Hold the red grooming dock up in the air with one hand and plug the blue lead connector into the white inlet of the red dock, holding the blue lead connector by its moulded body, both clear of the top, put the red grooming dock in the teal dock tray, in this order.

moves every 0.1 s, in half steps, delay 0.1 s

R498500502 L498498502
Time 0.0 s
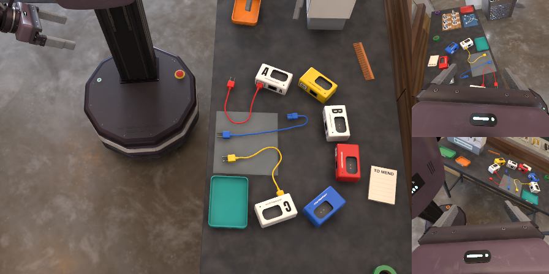C565 R401737437578561516539474411110e286730456 L530726438479561424407511534110e518720553

R498504502 L498502502
R498516502e500516500 L498514502e500516500
R498530502e500534500 L498530502e502534498
R498542502e502548498 L498542502e502548498
R498550502e500550500 L498550502e500550500
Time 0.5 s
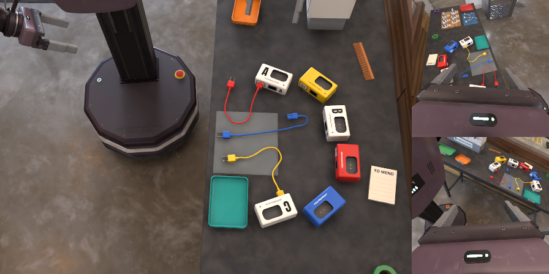C565 R402742437578561516539474411110e286733456 L530731438479561424407511534110e518723553

R498558502e498550504 L498556502e498550504
R498552502e498548502 L496550502e498546502
R498544502e500546500 L496544502e500544500
R498542502e500544498 L498542502e502544498
R498538502e502542498 L500538502e502542498
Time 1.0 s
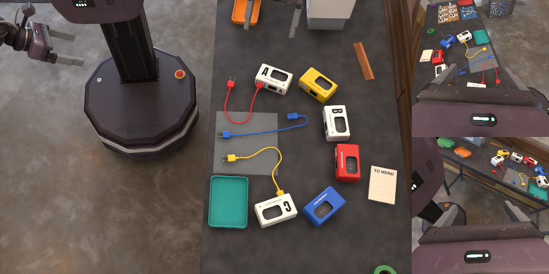C565 R402757437578560516538474411110e286747457 L530746438479561424407511534110e517737553

R498528502e504540494 L500528502e504538496
R498514502 L498514502e504522496
hold
hold
hold
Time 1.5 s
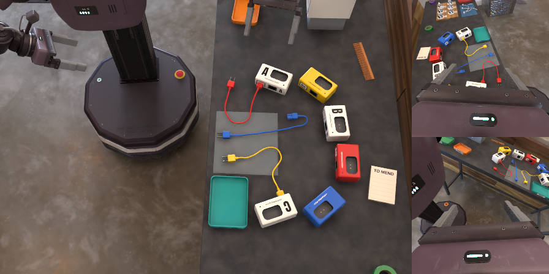C565 R402762437578561516539474411110e286755456 L530751438479561424407511534110e518745553

hold
R498500500500500500460 L500500500500496500460
R500500500500500500460 L500504496500490500460
R502498500500500500460 L504510490498484500460
R504498500 L507514486498476502500
R504498500500498498460 L509518482500468502460
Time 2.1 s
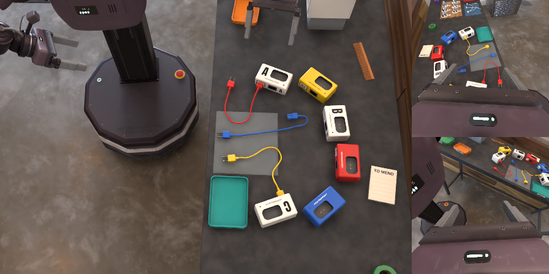C565 R402762437578561516539474411097e287755455 L531752437485561422404511527100e517746553

R504498500500498498460 L509520480500464502460
R502498500500500500460 L509520480498464502465
R500500500500500500473 L511520480498464502500
L511522482498464502500
L509522482498464502500e515492479
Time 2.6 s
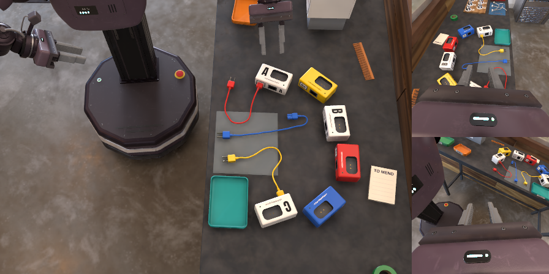C565 R403762436578560517539474412034e288755454 L533758431506560421400508498037e518747553

R498498502 L509520482500464502500e525488469
L511520482500464502500e528482461
L511522482498464502500e530484455
L511520484498464500500e532478447
L509520484500464500500e536474439
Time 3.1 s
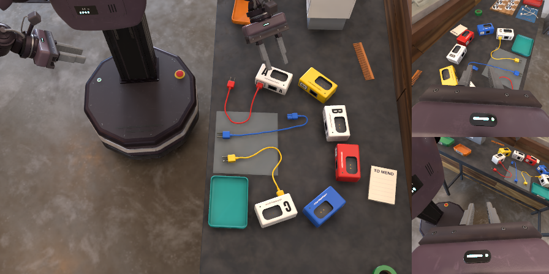C565 R403762436578560517539474412029e288755454 L537765425534560428408505461036e524744545

L509522484500464502500e535468425
L509522484498462502500e533466415
L507520486498464502500e530478411
L506516490500472502500e519476425
L506512494500478502500e506462448
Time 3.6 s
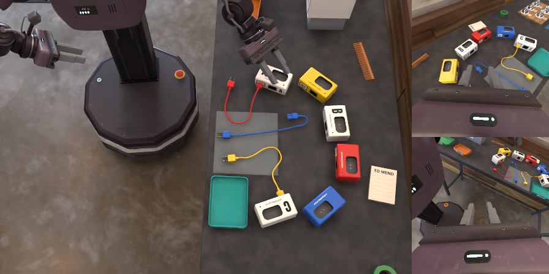C565 R403762436578560517539474412029e288755454 L540771420556561443427504432036e533736525

L504508496500482500500e500456460
L502508496500484500500e494450460
L504510494500482502500e492450456
L504512492500480502500e486444449
L504514492500478500500e480436443
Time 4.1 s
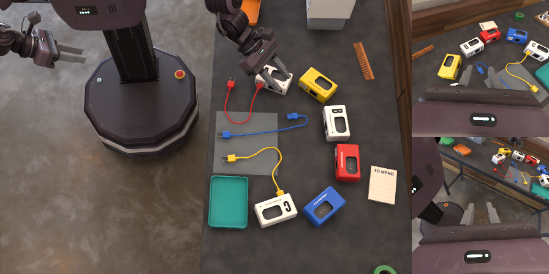C565 R403762437578560517539474412029e288755454 L542774417564562454441502420036e532723512

L504516492500476500500e467428433
L506518490498470502500e451420418
L505522486498466502500e438422404
L505524484500466502500e432436399
L505526486500464504500e436460403
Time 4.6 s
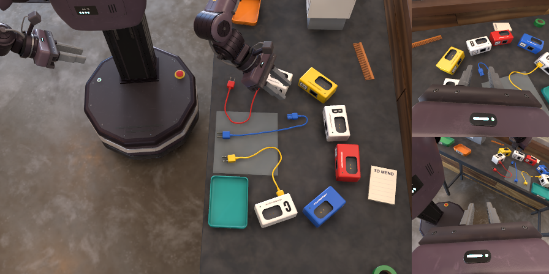C565 R403762436578560517539474412029e288755454 L544779414573562472464501407036e520703492

L506526488498464504500e452490412
L508528488498468502500
L510530492500472502500
L512532496500480502500
L514532497498488500500
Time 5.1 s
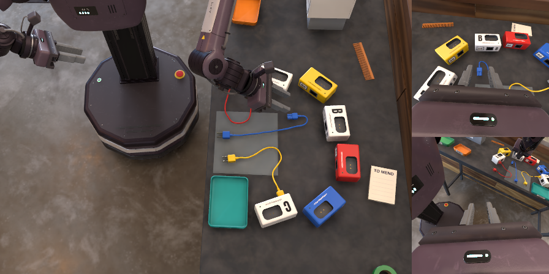C565 R403762436578560517539474412029e288755454 L546787409577564496495500400036e508701469

L512528500
L508520502e510518488
L504510504500500500500e512516494
L502504504
L500500502
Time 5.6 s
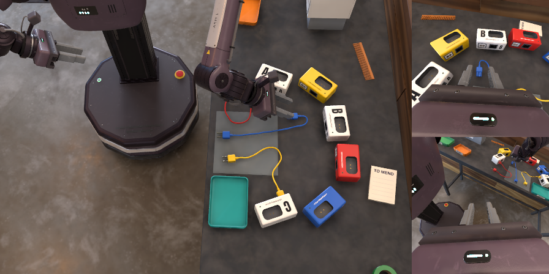C565 R403762436578560517539474412029e287755454 L548794409577564500501500400036e510705465

hold
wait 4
R498498504 L498496504
hold
hold
hold
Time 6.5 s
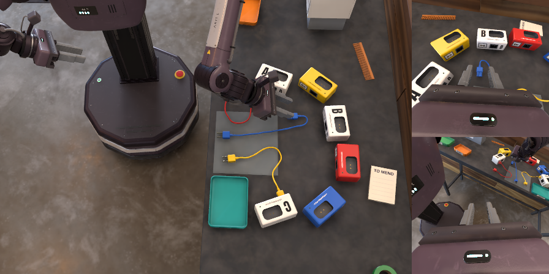C565 R403762437578560517539474412029e287755454 L548794409577564500501500400036e510705465

L502504502
L504510502
L508518502500498500500
L510524502
L512528502
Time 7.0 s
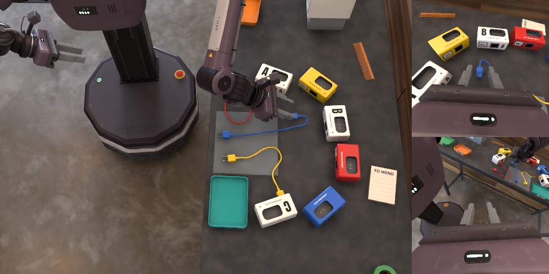C565 R403762437578560517539474412029e287755454 L550798409577564501502500400036e510707464

L512528502
L508524504
L506518504500500502500
L504512502
L502506502500500500500
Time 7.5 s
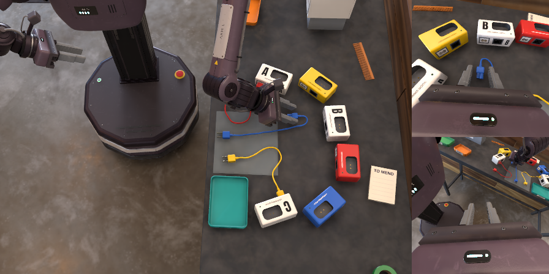C565 R403762437578560517539474412029e287755454 L553804409576565502502500400036e511710462

hold
hold
L498498502500500500464
hold
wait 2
L500498502
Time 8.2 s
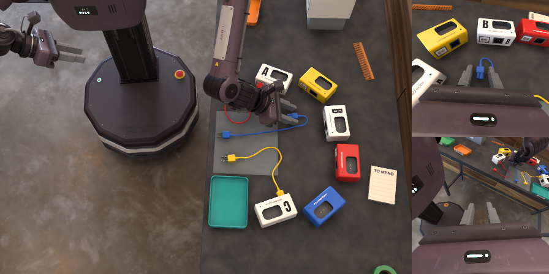C565 R403762437578560517539474412029e287755454 L553805409576565502502500400034e511711461

hold
hold
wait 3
R506498500 L498488502500502500500
R516498497 L496478502500506498500
R530496495500498498500 L492462502500510498500
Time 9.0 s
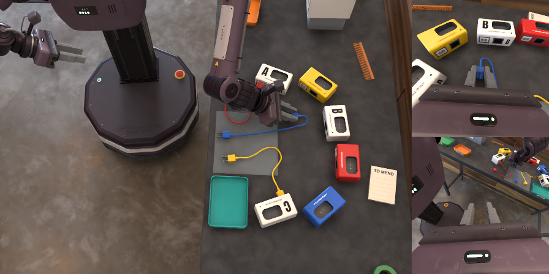C565 R404761436578560517539474412029e288755454 L553804409576565501501500400018e511710462

R542494490500496496500 L488450502500516496500
R553492486500494496500 L486448503500524496500
R561492484500494496500 L482454503500528496500
R565492481500496496500 L480466503500532494500
R563492481500496494500 L478474501500534492500
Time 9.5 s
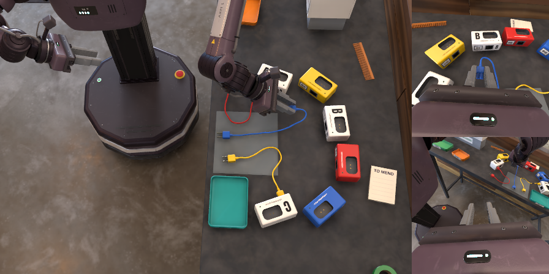C565 R416760433579558521542473413029e299755441 L550793409577562487483500401018e513703473

R561492482502494494500 L476478503500534494500
R561492482502494494500 L476480503500536494500
R563492483500496494500 L476480503500536494500
R563492483500496496500 L474480503500534494500
R561492482500496496500 L472480503500536494500
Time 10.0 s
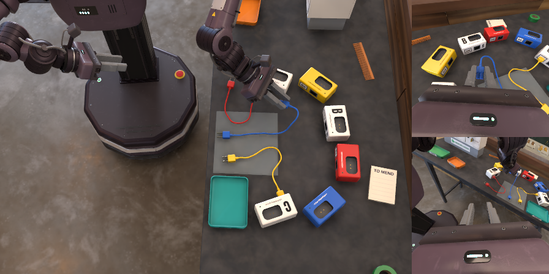C565 R433759427580554526545473415029e314754430 L544787409573558464454502411018e518701490

R561490482500494494500 L472480503500536494500
R561490484500494494500 L472480503498536494500
R561492482500496496500 L472480503500536494500
R561492482502496496500 L472480503500536494500
R561492482502496494500 L470480503500536494500
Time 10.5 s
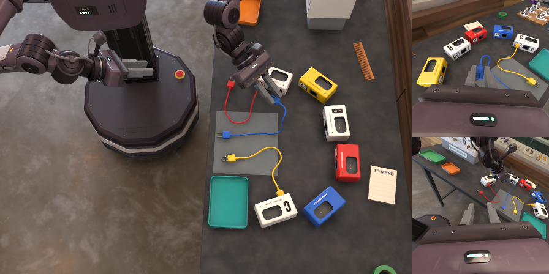C565 R453756421581551530549471418029e331751423 L536782410558553438425506434018e520703512

R561492482500496494500 L470480505500536494500e481506569
R561492482500494494500 L470478505500536494500e489522569
R561490484500494494500 L470478505500536494500e493530564
R561492484500496496500 L470480505500536492500e494532558
R559494486502496496500 L470480505500536492500e494534552
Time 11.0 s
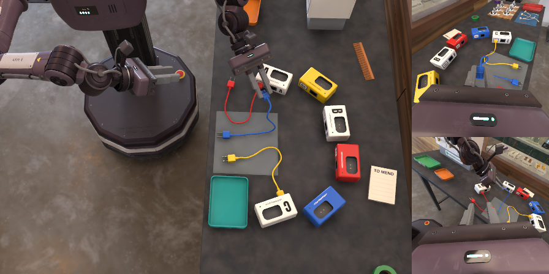C565 R470755415581546536552469420029e348746421 L529777411537551422408510463018e516706532

R556496490502496496500 L468480505500536494500e496536546
R550504500500498496500 L468482507500536494500e498536540
R544510508 L468480509500536494500e497536536
R535514513 L468480509498536494500e499538530
R527512515 L468482509500536494500e503536522
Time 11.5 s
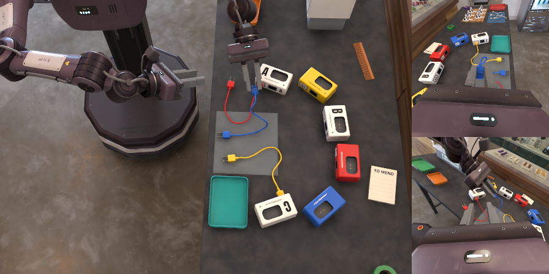C565 R485755413581544539554469422029e363742423 L521772412514549414402516493018e514716545

R518508511 L470482507500536494500e502522512
R510506508 L470482507500536494500e500508504
R502502504 L468480509500534494500e500502502
L468480511500534494500e502498498
L468480511500536492500e506498496
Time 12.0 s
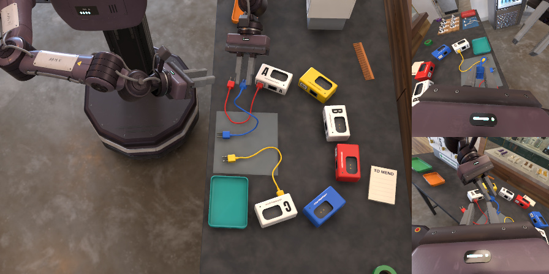C565 R491758415581544538554469422029e367744423 L512767414485548414407522529018e513721550

L470482511500536492500
L470482511500536494500
L471482513500536494500
L471482513500536494500
L471482513500534494500
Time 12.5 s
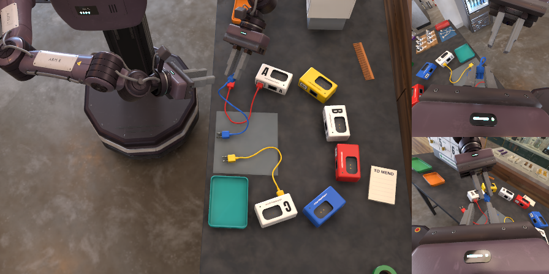C565 R491758415581544538554468422029e367744423 L505762417459550423424528559018e514720548

L472484511500532496500
L476486511500528496500
L482490509500518496500
L488492506500510498500
R498498504 L494496504500506500500
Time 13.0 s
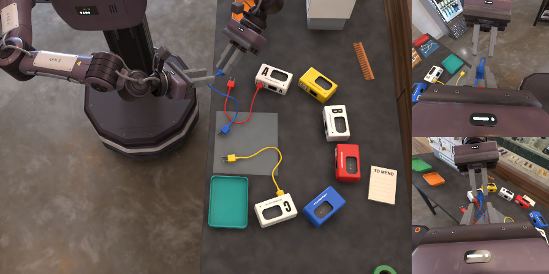C565 R491758415581544538554468422029e367743423 L499759420443552437444532576018e517719544

hold
hold
hold
hold
hold
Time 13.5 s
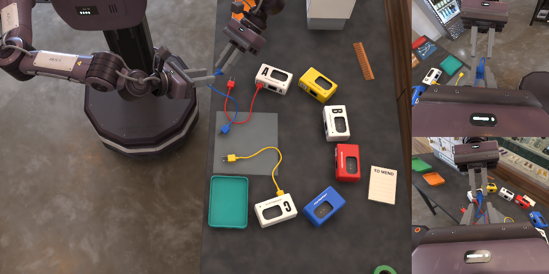C565 R491758415581544538554468422029e367743423 L498759420441552438446531578018e517718543

hold
hold
hold
R496498502
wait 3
R500502504
R506504506
R514508509500498500500
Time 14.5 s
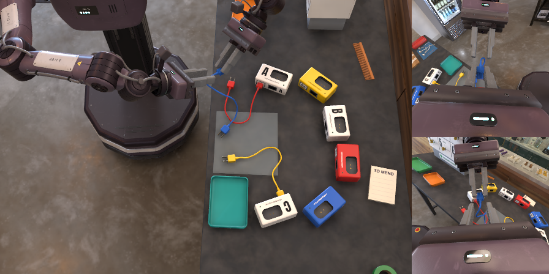C565 R492758416581544538554468422029e367744423 L498759420441552438446531578018e517718543

R519510513
R521510513
R519510513 L496498502
R512506510500500500500
R504502506
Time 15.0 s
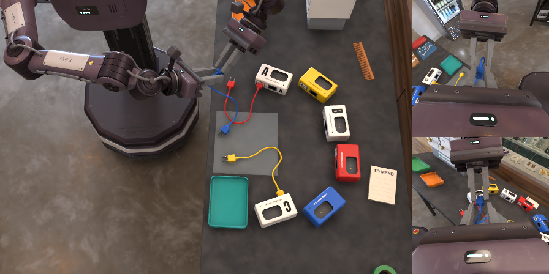C565 R497761418581544539555469422029e372744425 L498759420441552438446531578018e517718543

R500500504
hold
hold
R498498502500500500471
hold
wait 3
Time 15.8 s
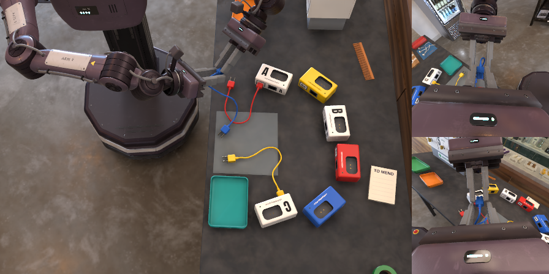C565 R498762418581544539555469422029e373744425 L498759420441552438446531578018e517718543

R496498502
hold
hold
L498498502500500500516
hold
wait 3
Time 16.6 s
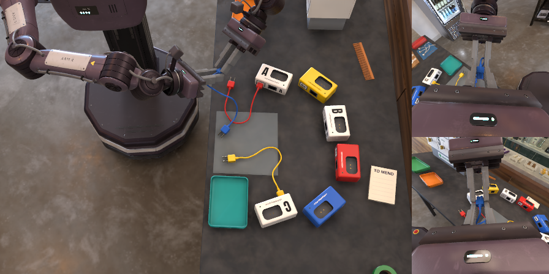C565 R498762418581544539555469422018e373744425 L498759420441552438446532578020e517719543

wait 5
L496498502
hold
hold
hold
L502492508
L511486516500500498540
L523480519500498500540
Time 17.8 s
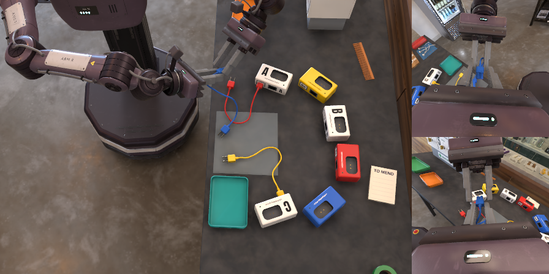C565 R498762418581544539555469422018e373744425 L498758420441552438446531578034e517718544

L535476517502496502540
L546480496504492502540
L555488472504486502540
L558496444504482504540
L559504424506478506528
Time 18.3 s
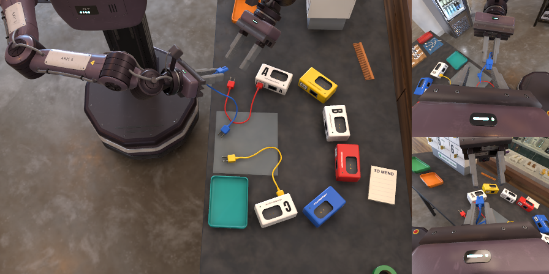C565 R498762419581544539554469422018e373744425 L509753420445553435440529575058e517717543

L559508416508476506500
L561508415506476506500
L561506415506476504500
L561506417506474504500
L563510421506474506500
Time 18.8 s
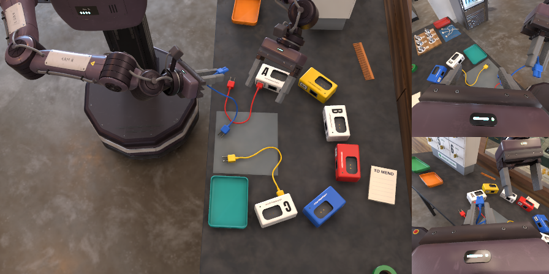C565 R498762418581544539555469422018e373744425 L526756397456555429425520562086e527718523

L565514427506474506500
L572524441506474504500
L578534457506474504500
L585540471506474506500
L589546478506474506500
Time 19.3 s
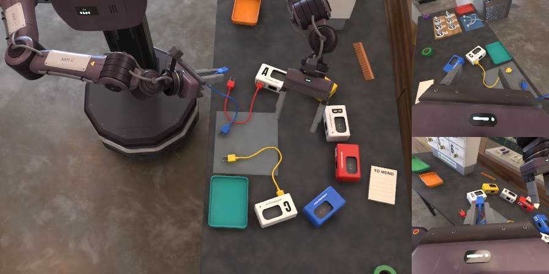C565 R498762418581544539555469422018e373744425 L546762378471558424411512544086e531720504

L589548480508474506500
L589548480508474506500
L587548480506474504500
L583550481506476504500
L571548481506478504500
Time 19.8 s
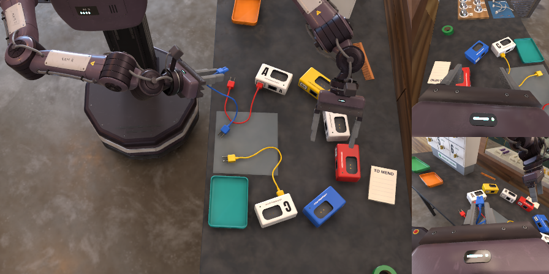C565 R498762418581544539554469422018e373744425 L569775372484563424403504524086e531724489

L555546482504482502500
L531542485502490502500
L512536488500494500500
L500524492
L496510496
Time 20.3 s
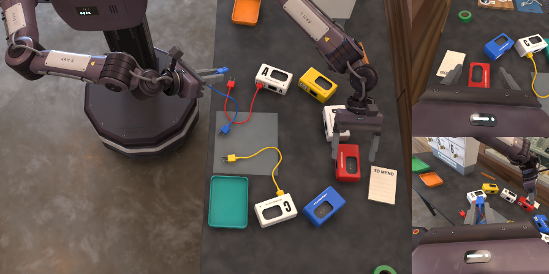C565 R498762418581544539555469422018e372744425 L585789366494566425400500509086e530733475

L496502500
L496500504500500500500
hold
hold
hold
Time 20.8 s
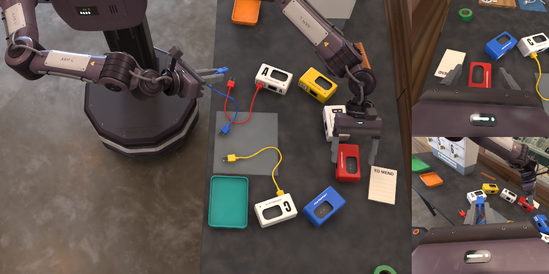C565 R498762418581544539555469422018e372744425 L586791365494566425400500508086e530735474

hold
hold
L494494504
hold
L494494504
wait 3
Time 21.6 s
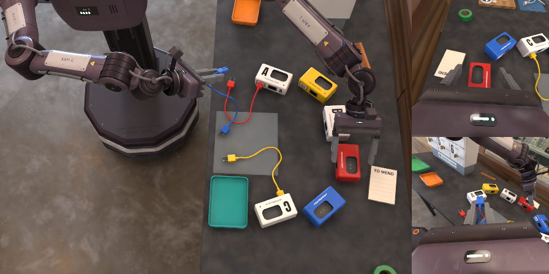C565 R498762418581544539555469422018e373744425 L585791365494566425400500508086e530734474

hold
R498496502e512502506 L494494504e498514494
Re514506505 Le496520494
Re512510508 Le496524494
Re512510508 L496494504e496526492
Re512510508 Le496526492
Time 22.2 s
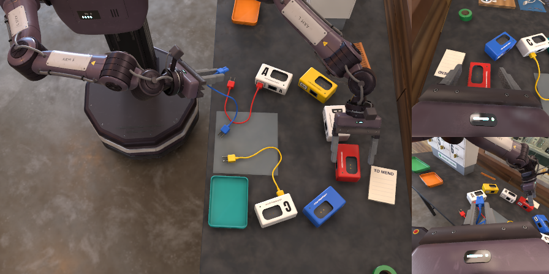C565 R498762418581544539555469422018e373746425 L585791365494566425400500508086e529737474

R496498504e512510508 Le494526490
Re512510508 Le494524490
R496500502e512508508 L496498504e496522490
Le498516490
R498500504
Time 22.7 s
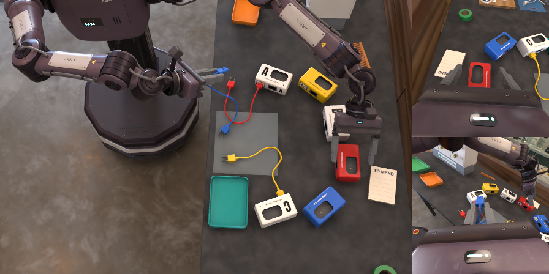C565 R498762418581544539555469422018e375749426 L585791366494566425400500508086e528742474

hold
hold
L496498504500500500492
L496500502
L496504500
L496508500
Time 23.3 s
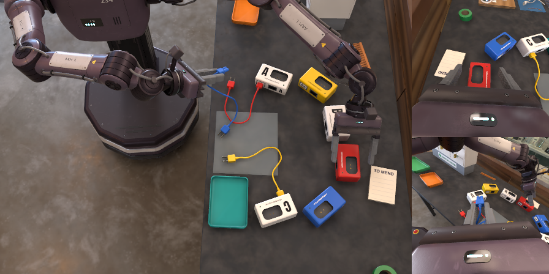C565 R498762418581544539555469422018e375750427 L585791365494566425400500508086e528742474

L494508500
L494508500
L496508500
L496506500
L494506500
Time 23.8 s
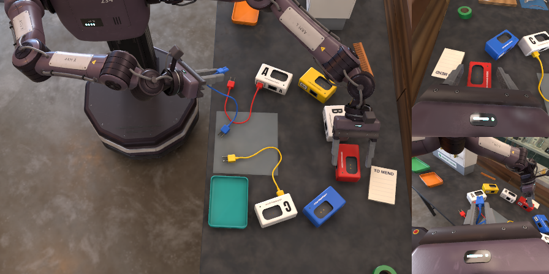C565 R498762418581544539555469422018e375750427 L585794364494566425400500508078e528744473

L494506500
L496508500
L496508500
L496508500
L496506500
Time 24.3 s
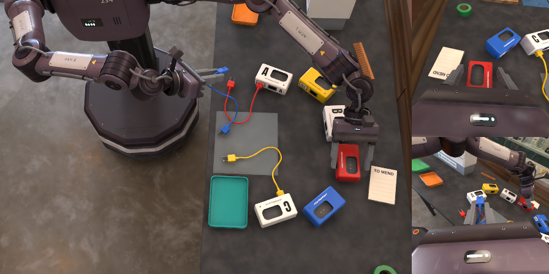C565 R498762418581544539555469422018e375750427 L585797363494566425400500508078e528746472

L494506500
L494506500
L494506500
L496508500
L496506500
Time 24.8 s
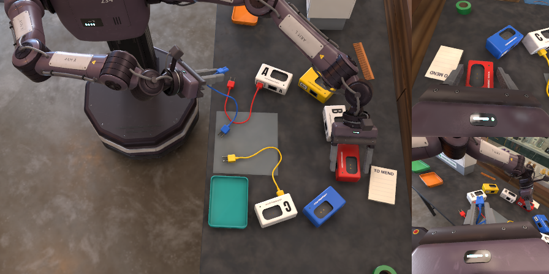C565 R498762418581544539555469422018e375750427 L585800362494566425400500508078e528748471

L494506500
L494504500
hold
hold
L496496504500500500460
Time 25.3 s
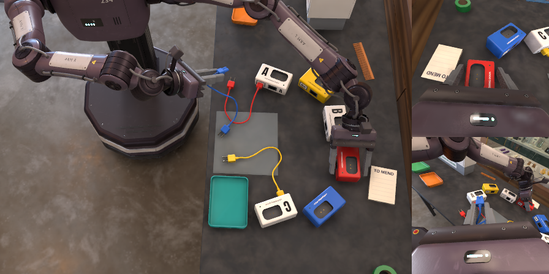C565 R498762418581544539555469422018e375750427 L585802361494566425400500508078e528749470

L496496504500500500460
L494496504500500500460
hold
hold
L496496504500500500460
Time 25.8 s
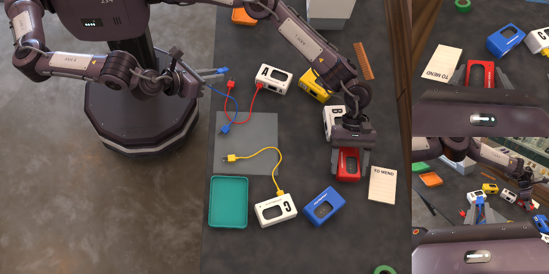C565 R498762418581544539555469422018e375750427 L585802361494566425400500508060e528749470

L496498504500500500490
L496498504500500500490
L496498504500500500490
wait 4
R496498500500502500500 L494488504
R496498496502506502500 L490476504
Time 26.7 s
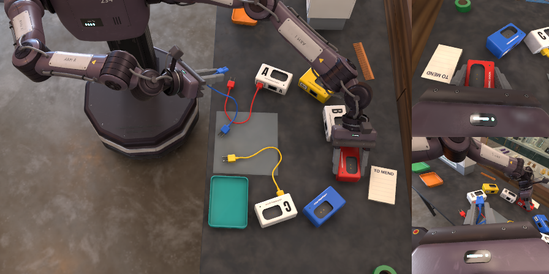C565 R498762418581544539555469422018e375750427 L585802361494566425400500508060e528749469

R494496490504512504500 L484454507
R489494484506516504500 L476436509
R487494481508520504500 L460430512500500504500
R489496476510524506500 L445436514500500506500
R491496476510526506500 L427448521500500506500
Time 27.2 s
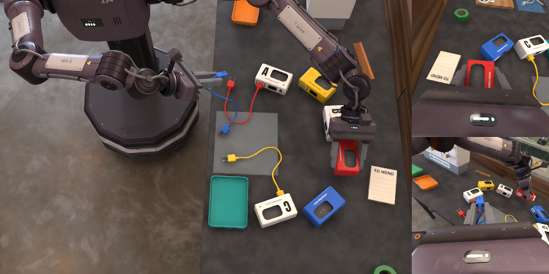C565 R497761414584545531545475415018e372751425 L580791363493566425400498508060e528740475

R491494476510524506500 L415456525500500508500
R489496476510524506500 L409460526500502510500
R489496474508526508500 L407462526502502510500
R489496474508526508500 L407464526502500510500e504494544
R489494476508524506500 L407462526500500510500e506502540
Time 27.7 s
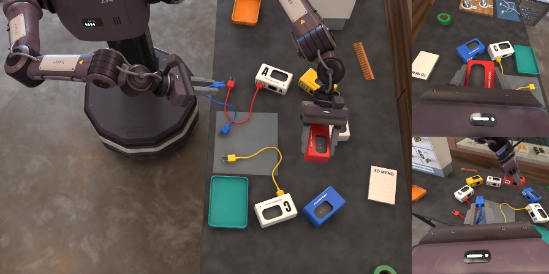C565 R494761407587548515525486404018e368753424 L558779368488565425401491508060e529731491

R489496476510524506500 L407462524500500510500e503502534
R491496476510524506500 L407462524502500510500
R499498478508522506500 L405464524502502508500
R511500482508520506500 L407464524500502508500
R525504485506518504500 L417466523500500508500
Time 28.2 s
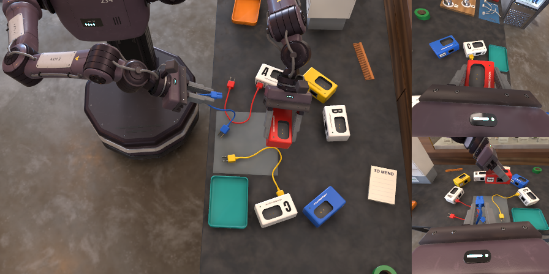C565 R493760400585552500503496400018e368751424 L532770375482565426402482508060e530732502

R534504489504514502500 L431472521500500508500
R532504493502508502500 L451480514500500506500
R526504497 L468486509
R514502499500502500500 L482492505
R504500502
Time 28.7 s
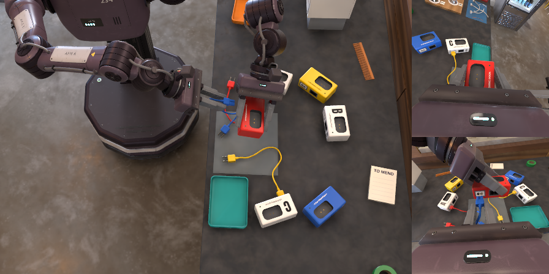C565 R501762396584554494492500400018e378748428 L516764379479564426403477508060e530732506

hold
R498498504
hold
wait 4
L500498502
hold
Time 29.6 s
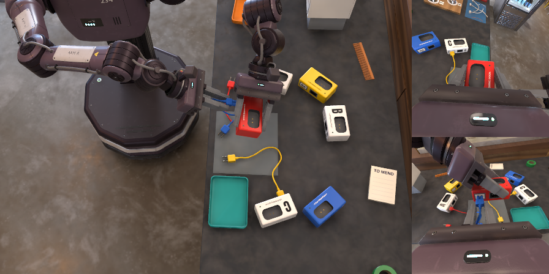C565 R502762396584554493492500400018e379748429 L516763379479564426403477508060e530732506

hold
hold
R498500502500500496500
R498504502500500494500
R500502500
R500500500
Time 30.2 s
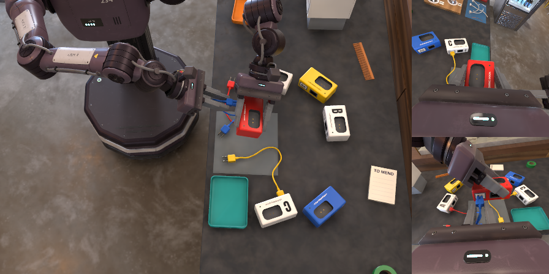C565 R503762396585553493492500400018e378750428 L516763379479564426403477508060e530732506

R504500504
R504500502 L498498504
R504500502
R506500502
hold
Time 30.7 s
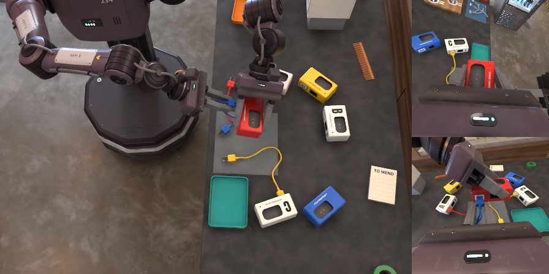C565 R504763396585552493492500400018e379749428 L516764379479564426403477508060e530732506

hold
hold
hold
Re500492502
Re494478502
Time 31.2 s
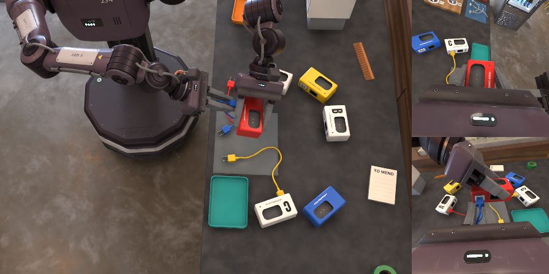C565 R505763396585553493492500400018e380749429 L516763379479564426403477508060e530732506

Re492468504
Re492466506
Re494470506
Re494468508 L498498502500500500500
R498498502e498470510
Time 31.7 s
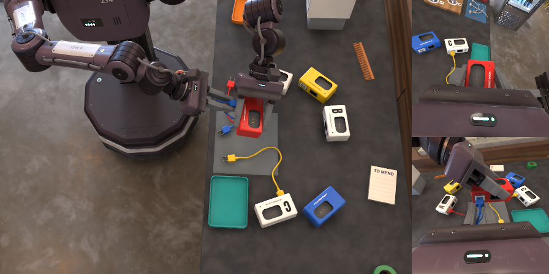C565 R505763396585553493492500400018e377741430 L516763379479564426403477508060e530732506

R502498502e506482510 L496496504
R506500502e514494507 L492496504500498502500
R512500502 L488496502500496502500
R514502501 L486494503500496502500
R516502503 L482494505502496504500
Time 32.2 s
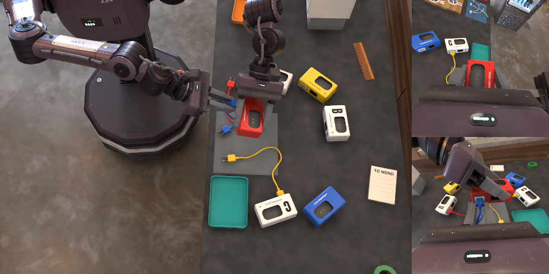C565 R506763395585553493492500400018e377736431 L516763379479564426403476507060e530732506

R518502503 L480494505
R514502503 L480494505500496504500
R512502504 L482494505
R506500504 L488496504500500502500
R502500504 L492496504500502500500
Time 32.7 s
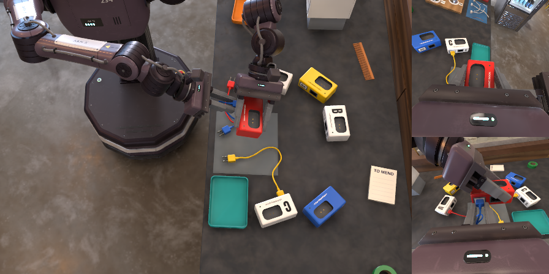C565 R507763395584553494492500400018e378736432 L516763379479564426403476506060e530731506

R496498504 L500498504498502500500
R492498504 L502500504498504500500
hold
hold
L504498502
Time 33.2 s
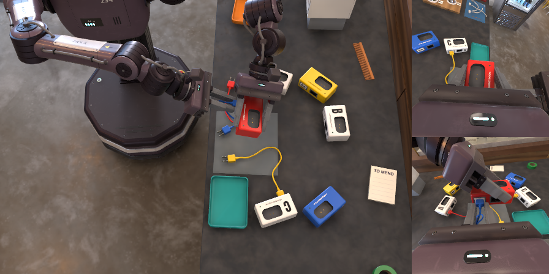C565 R507764396585552493492500400018e377737431 L516763379478564426403476508060e530732506

hold
R492496502500500500514 L502498502
R496498502 L498498502
R500498502 L496496502
hold
L496496502
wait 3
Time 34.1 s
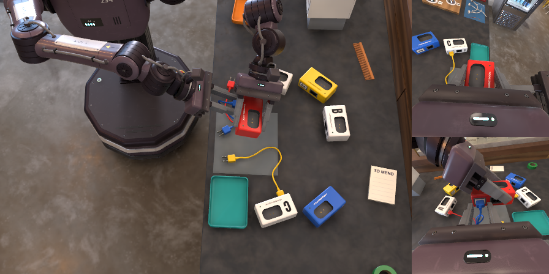C565 R507764396585552493492500400032e378737432 L515763379478564426403476509060e530732506

hold
R490498500
R478496501
R460494502
R446494502 L496498502
R438490501500504500500 L494500494500500498500
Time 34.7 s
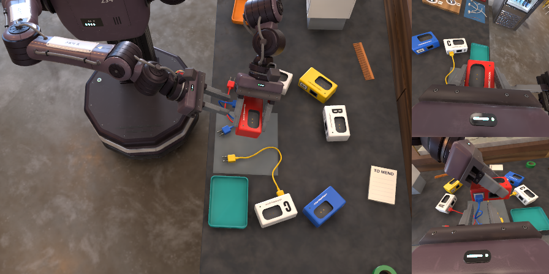C565 R503763396585552493492500400032e373736430 L516763379477564426403476509060e530732506

R438488499500510502500 L491502484500500496500
R444486498502518504500 L485508467500498494500
R452486498502524506500 L480516451500498492500
R458486496502528508500 L475520437500498490500
R462484496502530508500 L471522429498498488500
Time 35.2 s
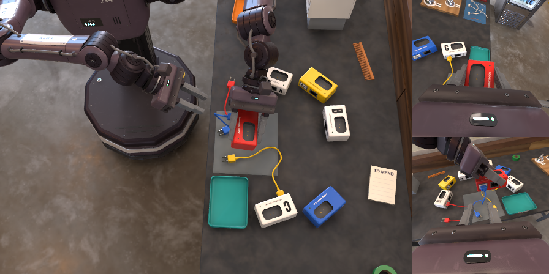C565 R486760395581555480476501403032e358733428 L512767369482565426402481508060e528726500

R460484496502532506500 L467526427498500488500
R460484498502532506500 L467530427498500488500
R460484498502530508500 L467536433498498488500
R460484498502530508500 L470544439500498488500
R464486497502528506500 L474550445500498490500
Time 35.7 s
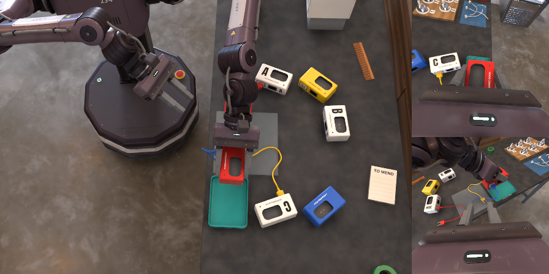C565 R476756393568561459448501414032e355726431 L503776349490566426401493507060e518719479

R468488499502524506500 L478556451498500492500e481526435
R478492501502516504500 L490560460498500492500e494540444
R488494502500510502500 L503560468e494538452
R492496502 L509556478e494530462
L510548488e499526472
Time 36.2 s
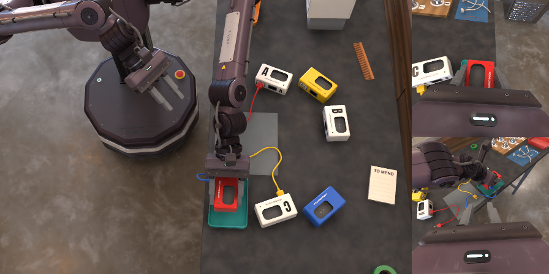C565 R470754392558564450435500424032e356721434 L500793337494566425400499507060e513725463

L506534496
R498498502 L504522500
L502512502500498498500
L498504504
L496500504
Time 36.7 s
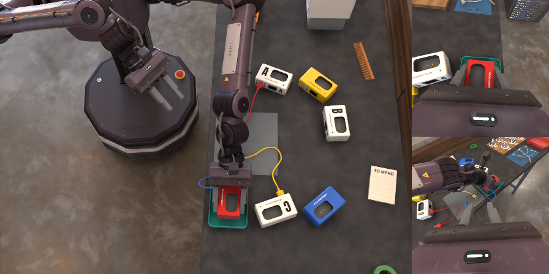C565 R470754392558564450435500424032e356721434 L502801335495566425400499506060e513729459

hold
hold
L498500502500502500510
L498500502500502500507
hold
L500500502
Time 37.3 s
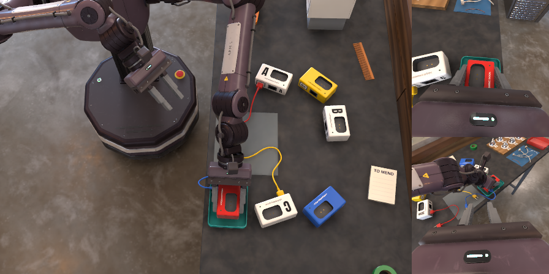C565 R470754392558564450435500424032e356721434 L502801336495566425400500507067e513729459

hold
hold
L498494504
L498488506
L498476510
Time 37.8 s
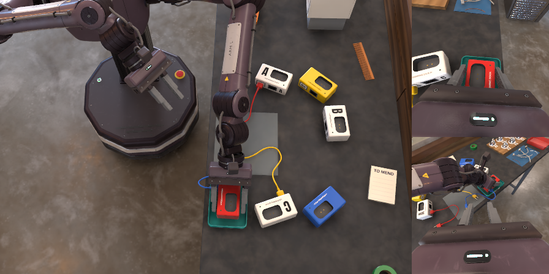C565 R470754392558564450435500424032e356721434 L502801336494566425400500507067e513729460

L499462516
L499450522
L499440524
L499432526
L501428528
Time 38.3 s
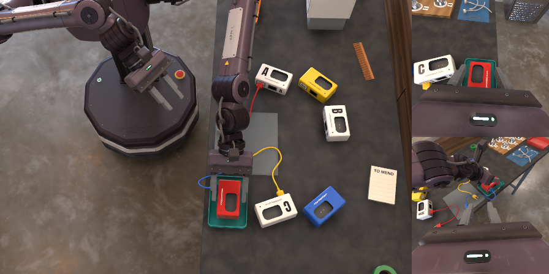C565 R470754392558564450435500424032e356721434 L502791340494566425400500507067e515724466

L499430530
L499436526
L499450520
L499468514
L498482508
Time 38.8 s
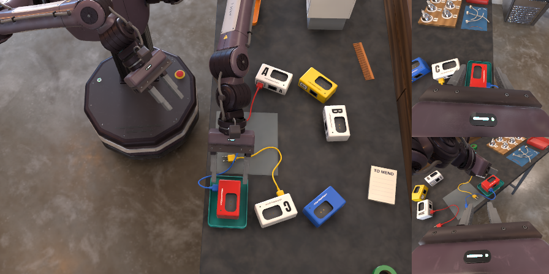C565 R470754392558564450435500424032e356721434 L503773347494566425400499507067e515718475

L498490504
hold
hold
L498498502
hold
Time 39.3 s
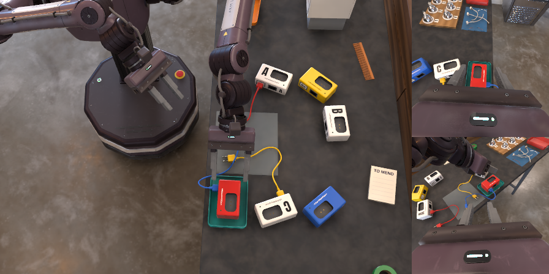C565 R470754392558564450435500424032e356721434 L503771347494566425400500507067e515718476

hold
hold
hold
hold
hold
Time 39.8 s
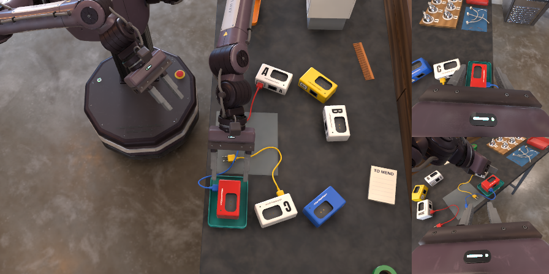C565 R470754392558564450435500424032e356721434 L503771347494566425400500507067e515718476

done
